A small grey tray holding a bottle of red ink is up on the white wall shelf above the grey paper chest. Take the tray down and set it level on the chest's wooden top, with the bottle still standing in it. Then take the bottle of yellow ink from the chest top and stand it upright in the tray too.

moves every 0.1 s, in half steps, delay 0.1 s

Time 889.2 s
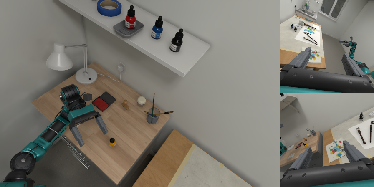C553 R502699177556522580574529439094e434750127 L477661312556525421426471439094e429718367

hold
R500496500 L500496500
R500486500e500486500 L500486500e500486500
R500472500e498472501 L500474500e498474501
R500462500e498462501 L500462500e498462501
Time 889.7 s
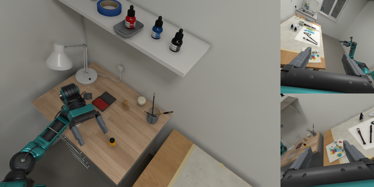C553 R502696177556522580574529439094e434747127 L477658312556525421426471439094e429715367

R500454500e502454499 L500452500e503452501
R500446500e504448495 L500446500e504448500
R500452500e502452496 L500452500e503454501
R500460500e500460500 L500460500e500460500
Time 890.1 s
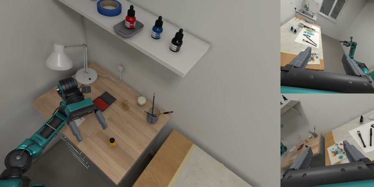C553 R502685177556522580574529439094e434736127 L477647312556525421426471439094e429704367

R500462500e500462500 L500460500e500462500
R500464500e500464500 L500462500e500464500
R500462500e500464500 L500464500e500464500
R500462500e500462500 L500464500e500464500
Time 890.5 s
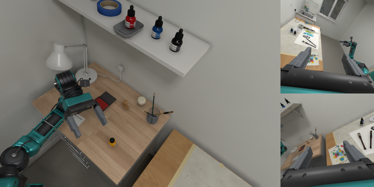C553 R502677177556522580574529439094e434728127 L477639312556525421426471439094e430696367

R500464500e498464501 L500464500e500464500
R500464500e498464501 L500462500e500462500
R500462500e500462500 L500462500e498462501
R500462500e500462500 L500462500e500462500
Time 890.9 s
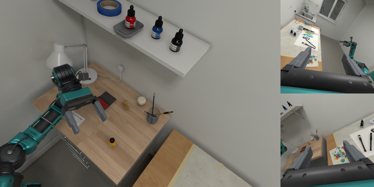C553 R502667177556522580574529439094e434719127 L477629312556525421426471439094e429687367

R500468500e498466504 L500468500e497466499
R500480500e495478508 L500478500e494478502
R500492500
hold
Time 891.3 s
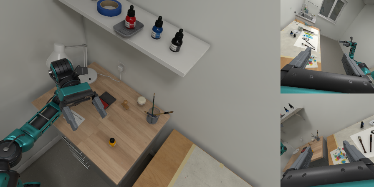C553 R502664177556522580574529439094e433714128 L477626312556525421426471439094e429682368

hold
hold
hold
L501496509500494500500
L505490518503488501500
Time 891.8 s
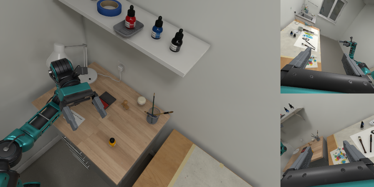C553 R502664177556522580574529439094e434714127 L477625312556525421427471439094e428682368

L507484533506478501500
L511478547506470501500
L513476554507466503500
L512474556507464503500
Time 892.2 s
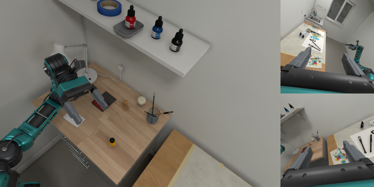C553 R502663177556522580574529439094e434714127 L479621322571529436442473423094e424676370

L512474556507464500500
L512474556507464500500
L511474557507464503500
L511474557507464503500
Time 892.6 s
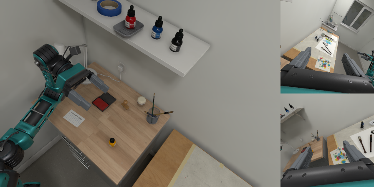C553 R502663177556522580574529439094e434714127 L482615335585533459466477409094e422668371

L509474556507466503500
L509474558508466502500
L509474558507464500500
L508476557507464500500
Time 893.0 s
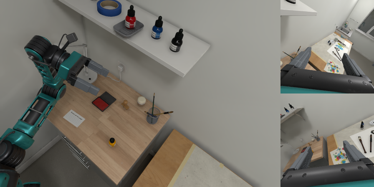C553 R502663177556522580574529439094e434714127 L484610346592536482488481403094e423661370

L508476557507464503500
L506474558507464503500
L505472556507464500500
L505472556507464500500e496470493
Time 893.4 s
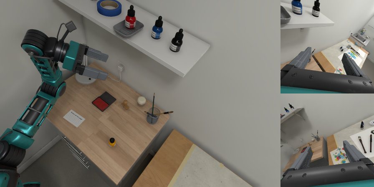C553 R502663177556522580574529439094e434714127 L486604359592537509515486402094e425655368

L505474556507466503500e497470492
L503474557507466503500e505472490
L505474556508464502500
L503472557508464502500
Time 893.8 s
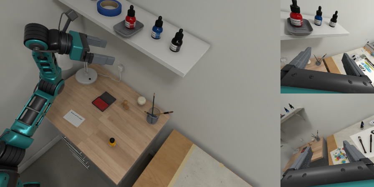C553 R502663177556522580574529439094e433714128 L487599371586538535541491409094e425648365

L502472556507464500500e503472486
L502472556507464500500e497470488
L501474554508466502500e494466487
L501476549508468502500e500470486
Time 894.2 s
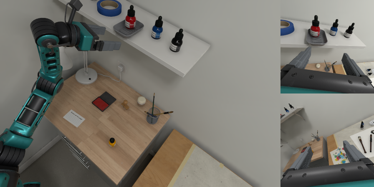C553 R502663177556522580574529439094e434714127 L487592384572536559564497424094e425641362

L499480539506476501500e500478488
L501486523503484501500e495484492
L499494513502492499500e498492497
hold
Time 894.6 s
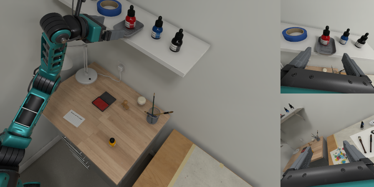C553 R502663177556522580574529439094e434714127 L487589391561535571576500435094e425637360

hold
hold
L504504502
L509510506498498501500e494498502
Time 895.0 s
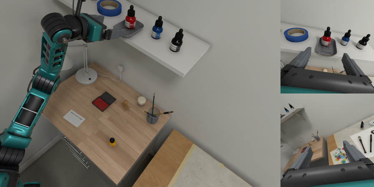C553 R502663177556522580574529439094e434714127 L488589392561534571576500435094e425637360

L516520514497496502500e490502504
L520528520497496502500
L526528526
L529522531498498501500
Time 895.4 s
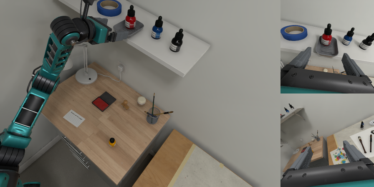C553 R502663177556522580574529439094e434714127 L492594396559537572578500437094e425639361

L528512532
L528502532
L526500533
L526502533
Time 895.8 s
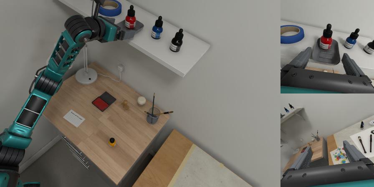C553 R502663177556522580574529439094e434714127 L498596403558537572578500438094e428638359

L525502532
L524502530
L517500523
L511500514
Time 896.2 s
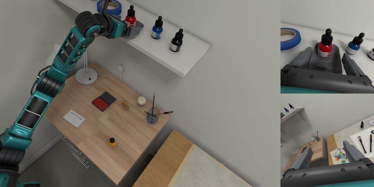C553 R502663177556522580574529439094e434714127 L503596410558537572578500438094e431636356

hold
hold
L500500500500500500484
hold
hold
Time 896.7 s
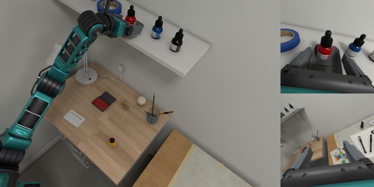C553 R502663177556522580574529439094e434714127 L504596411558537572578500438090e431635356

hold
hold
hold
L500498500
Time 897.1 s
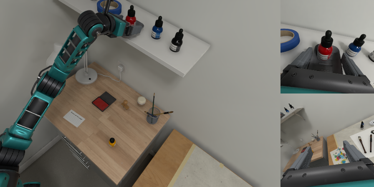C553 R502663177556522580574529439094e434714127 L504596410558537572578500438089e431635356

L499492498
L498484497
L496478493
L494478494
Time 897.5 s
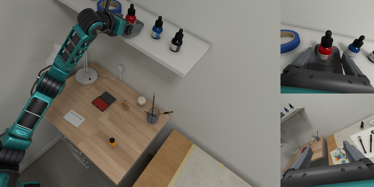C553 R502663177556522580574529439094e434714127 L504594410558538572578500438089e432633353

L496486498
hold
L500498500
hold
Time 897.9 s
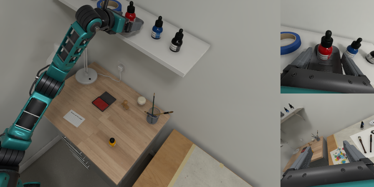C553 R502663177556522580574529439094e434714127 L503592410558538572578500438089e432631352

L498498497
L495498492
L488500484
L474500467
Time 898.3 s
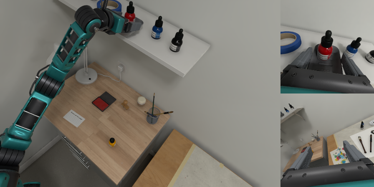C553 R502663177556522580574529439094e434714127 L501592407558537572578500438089e431632354

L462498451
L451498439
L446498430
L444498427e469506518
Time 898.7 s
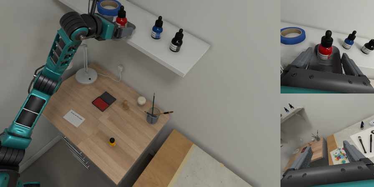C553 R502663177556522580574529439094e434714127 L492592395558537573578500438089e426637360

L444498427e465496513
L449498435e467490507
L457500447e473490503
L471500462
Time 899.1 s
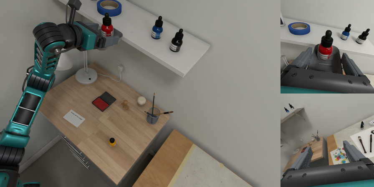C553 R502663177556522580574529439094e434714128 L481592382558537573578500438089e419636362

L482500476
L492498488
hold
hold
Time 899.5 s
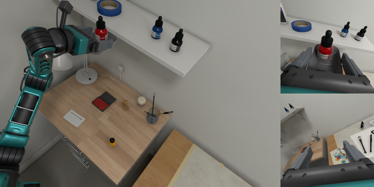C553 R502663177556522580574529439094e434714127 L478592378558537572578500438089e418635362

hold
R500502500 L499500498
R500510500e500510500 L499508498e499508498
R500520500e500520500 L500520500e499518498
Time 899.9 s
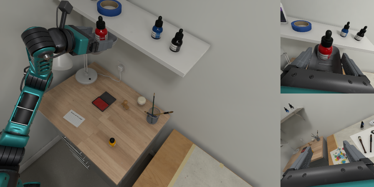C553 R502664177556522580574529439094e433715128 L478593378558537572578500438089e418636362

R500528500e500530500 L501528502e502528499
R500538500e498536501 L500536500e500536500
R499546498e497546502 L499546498e499544503
R499550498e496550505 L499550498e498548504
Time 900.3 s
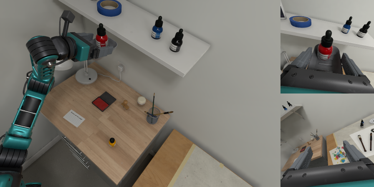C553 R502673177556522580574529439094e433724128 L478602378558537572578500438089e418645362

R500546500e498544501 L500544500e498542501
R500540500e500540500 L500538500e501538497
R500540500e502540499 L499538498e502538499
R500542500e500540500 L499540498e502540499
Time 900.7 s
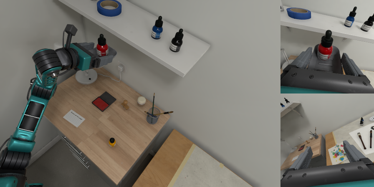C553 R502683177556522580574529439094e433733128 L478611378558537572578500438089e417654363

R500542500e500542500 L500540500e500540500
R500542500e500542500 L498540501e500540500
R499540498e500540500 L498538501e502540499
R499540498e500540500 L499540498e502540499
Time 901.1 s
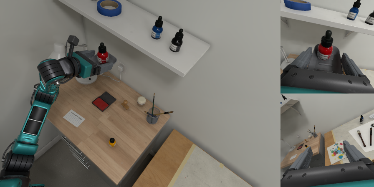C553 R502692177556522580574529439094e433743128 L478621379558538572578500438089e417663363

R500542500e500540500 L501540497e500540500
R500540500e502538499 L500538500e499538498
R500540500e500540500 L500540500e500540500
R500538500e500538500 L499538498e502538499
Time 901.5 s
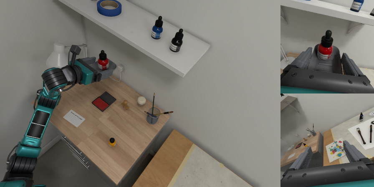C553 R502701177556522580574529439094e433752128 L478630378558537572578500438089e417673363

R500538500e500538500 L499536498e501536497
R500538500e502538499 L500536500e501536497
R499540498e500540500 L500538500e500540500
R499540498e500540500 L500540500e500540500
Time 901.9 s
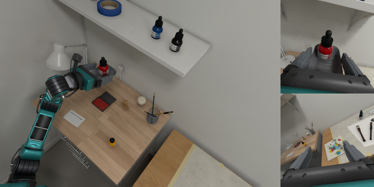C553 R502710177556522580574529439094e433760128 L478639378558537572578500438089e417681363

R500540500e500540500 L499540498e500540500
R500536500e502536499 L499534498e501536497
R500528500e504530495 L500526500e503530493
R500518500e504518495 L500516500e503520493
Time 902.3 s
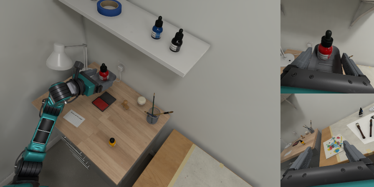C553 R502718177556522580574529439094e433768128 L478646378558538572578500438089e418689362

hold
hold
hold
hold
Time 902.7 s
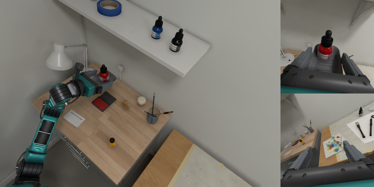C553 R502718177556522580574529439094e434769127 L478647378558537572578500438089e418690362

hold
L500510500
L503524501500504500500
L507548503500508500500
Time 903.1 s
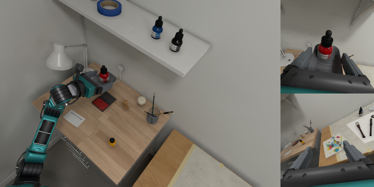C553 R502718177556522580574529439094e434769127 L479651378559537571577500436089e417692363

L509568504500512500500
L513584506500514500500
L513592506500516500500
L515596505500518500500
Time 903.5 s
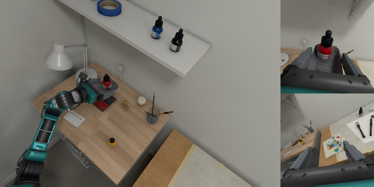C553 R502718177556522580574529439094e434769127 L482668380566537565570500429089e411706371

L515596505501518502500
L515598505501518502500
L515598505498518501500
L515596505498520501500
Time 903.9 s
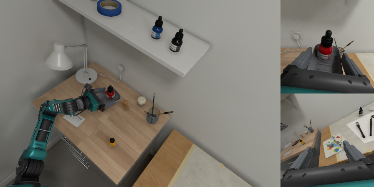C553 R502718177556522580574529439094e434769127 L485690381574537556560500420089e398721375

L515594505500520500500
L515596505500520500500
Re500500500 L516596506500522500500e441540490
L515596505500520500500
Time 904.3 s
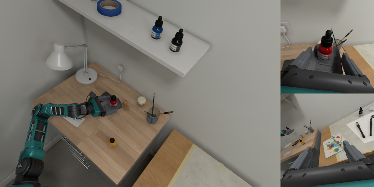C553 R502718177556522580574529439094e434769127 L489714382583538541545500411089e384730374

L512592504500516500500
L508586502500512500500
L506576501
L503554501502502499500
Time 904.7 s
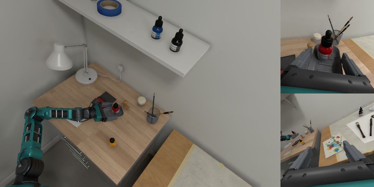C553 R502718177556522580574529439094e434769127 L491731382586538535538500408089e375734371

L500532500
L497514499500502500500
hold
hold
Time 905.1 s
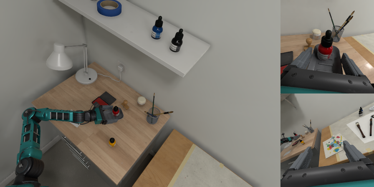C553 R502718177556522580574529439094e434769127 L491735382586537535537500407089e373735371

hold
L500506500
L500518500
L500536500e491510496
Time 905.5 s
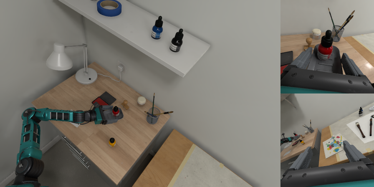C553 R502718177556522580574529439094e434769127 L491737383586538535537500407089e372735370

L499550498
L499558498
L498560501
L498552501
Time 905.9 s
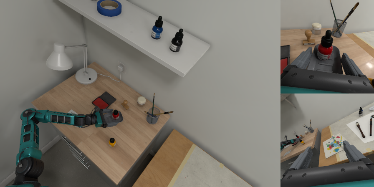C553 R502718177556522580574529439094e434769127 L491750382586537535537500407089e370736369

L500538500
L499524498
L499516498
hold
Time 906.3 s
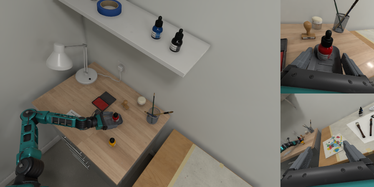C553 R502718177556522580574529439094e434769127 L491756382586537535537500407089e370737369

L500502500500498500510
hold
hold
hold
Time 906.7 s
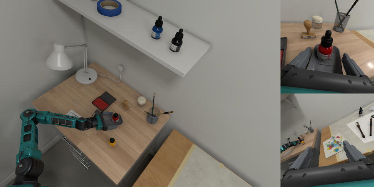C553 R502718177556522580574529439094e434769127 L491756382586537535538500408094e370737369

hold
hold
L494486499
L491468496499500503500
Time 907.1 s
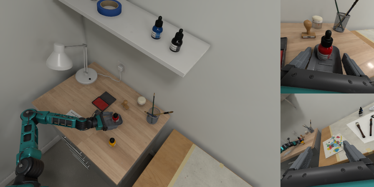C553 R502718177556522580574529439094e434769127 L490755382586537535538500408094e370737369

L481444493496500509500
L474424488492498517500e504494502
L470418479489498524500e523494509
L473424465488500526500
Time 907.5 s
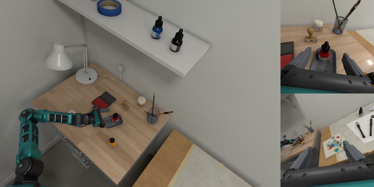C553 R502718177556522580574529439094e433769127 L485740380580549534539500408094e371735370

L478452440488500529500
L487478416488496529490
L494500402487494527500
L497512395487494527479
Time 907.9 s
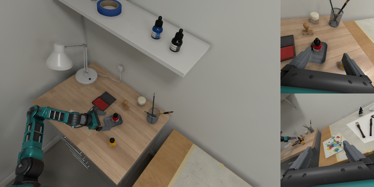C553 R502718177556522580574529439094e434769127 L481734363568568530541500409091e384729374

L496516393488494526500
L496514401489496524500
L499510427491496520500
L500506455494498513500
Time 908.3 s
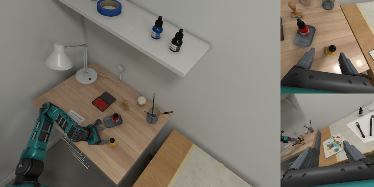C553 R502718177556522579574529439094e434769127 L480736342553580526544500410073e402722375

L499504477
hold
hold
hold
L505508504
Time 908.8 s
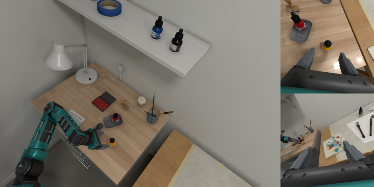C553 R502718177556522580574529439094e434769127 L480737339551582525544500410073e405721374

L510518505
R500500500 L523534509
L530544514
L531550516
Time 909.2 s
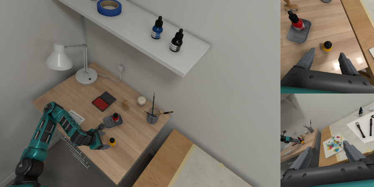C553 R502718177556522580574529439094e434769127 L485744341551582525544500410073e405722374

L531550516500500500495
L530548514e502502499
L527546513500500500489
L521532510
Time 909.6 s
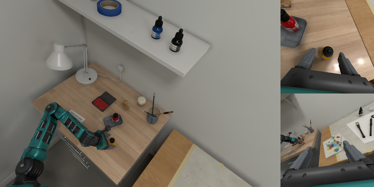C553 R502718177556522580574529439094e434769127 L491753344551582525544500410064e406724374

L514522507
L507510503
hold
hold
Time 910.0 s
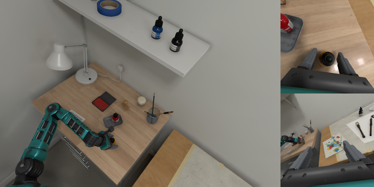C553 R502718177556522580574529439094e434769127 L493757345551582525544500410062e406724374

L498500501500500500473
hold
hold
hold
hold
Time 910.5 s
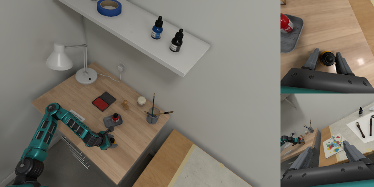C553 R502718177556522580574529439094e434769127 L493757345551582525544500410043e406724374

hold
L500496500
L500490500
L502480499499500498490
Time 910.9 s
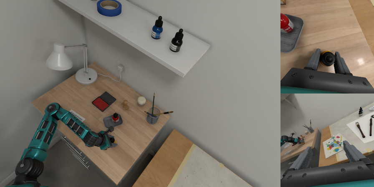C553 R502718177556522580574529439094e434769127 L493757345551582525544500410043e406724374

L500470500
L500468500
L500476500
L500486500
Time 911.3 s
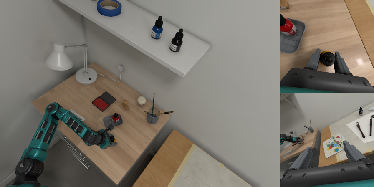C553 R502718177556522580574529439094e434769127 L493751345551582525544500410043e407723374

hold
hold
hold
L495494508500498500500
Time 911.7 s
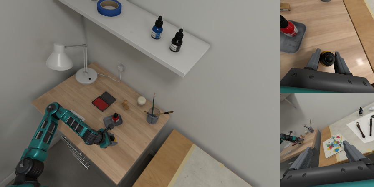C553 R502718177556522580574529439094e434769127 L493750345551582525544500410043e407723374

L490486518500496500500
L479478535500490500500
L470476553500486500500
L460480568500484500500
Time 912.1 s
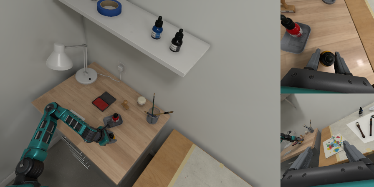C553 R502718177556522580574529439094e434769127 L490746351550582527549500413043e402724375

L456486576501480502500
L458492572501480502500
L464496563502484499500
L472500546502488499500
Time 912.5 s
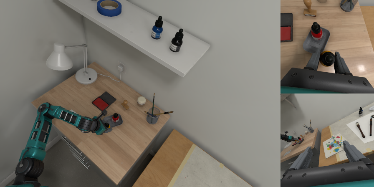C553 R502718177556522580574529439094e434769127 L481744367546582534560500420043e392727375

L482500528500492500500
L493498512
hold
hold
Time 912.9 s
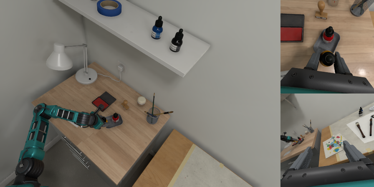C553 R502718177556522580574529439094e434769127 L478744372544582536564500423043e389727374

L500500500
hold
L504502502
L509504506
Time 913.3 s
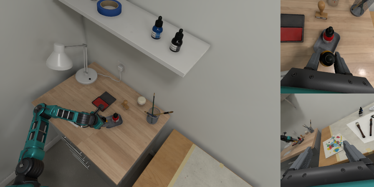C553 R502718177556522580574529439094e434769127 L478744372544582537564500423043e389727374

L516508514500502500500
L526514522
L531520526500502500500
L526528522
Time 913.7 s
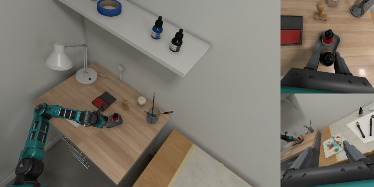C553 R502718177556522580574529439094e434769127 L482746376544582536563500422043e392727375

L516532514502502499500
L507530507
L502526503
L500518500
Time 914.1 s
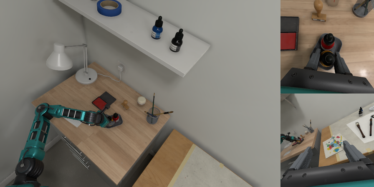C553 R502718177556522580574529439094e434769127 L485753379545582536562500422043e391727375

L501510497
L500504500
L500502500498500501517
hold
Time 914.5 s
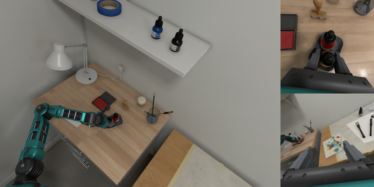C553 R502718177556522580574529439094e434769127 L486755379545582536562500422043e391727375

hold
hold
hold
hold
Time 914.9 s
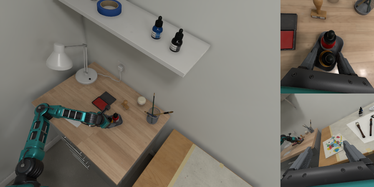C553 R502718177556522580574529439094e434769127 L486755379545582536562500422060e391727375

hold
hold
L494488494
L486474490
L478458483
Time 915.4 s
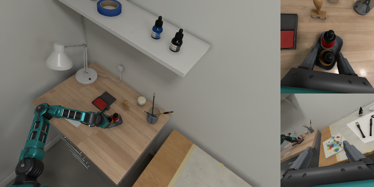C553 R502718177556522580574529439094e434769127 L484752378545582536562500422060e391727375

L472444478500500500534
L466426472
L463418469
L465416470
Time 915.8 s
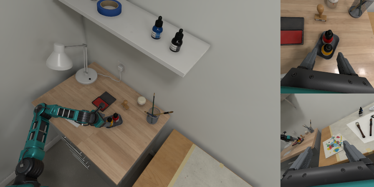C553 R502718177556522580574529439094e434769127 L477737372545582536562500422070e391726375

L468422473
L477442479
L487464487
L494484494
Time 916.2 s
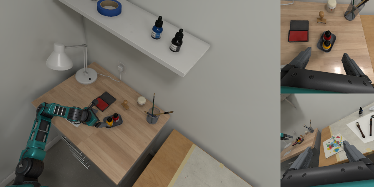C553 R502718177556522580574529439094e434769127 L471724367545582536562500422094e395724375

hold
hold
hold
hold
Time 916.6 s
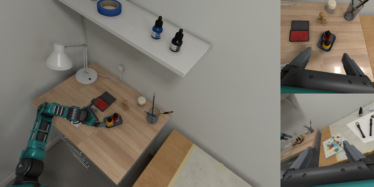C553 R502718177556522580574529439094e434769127 L471724367545582536562500422094e395724375

hold
hold
hold
hold
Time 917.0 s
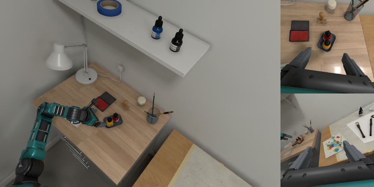C553 R502718177556522580574529439094e434769127 L471724367545582536562500422094e395724375

done
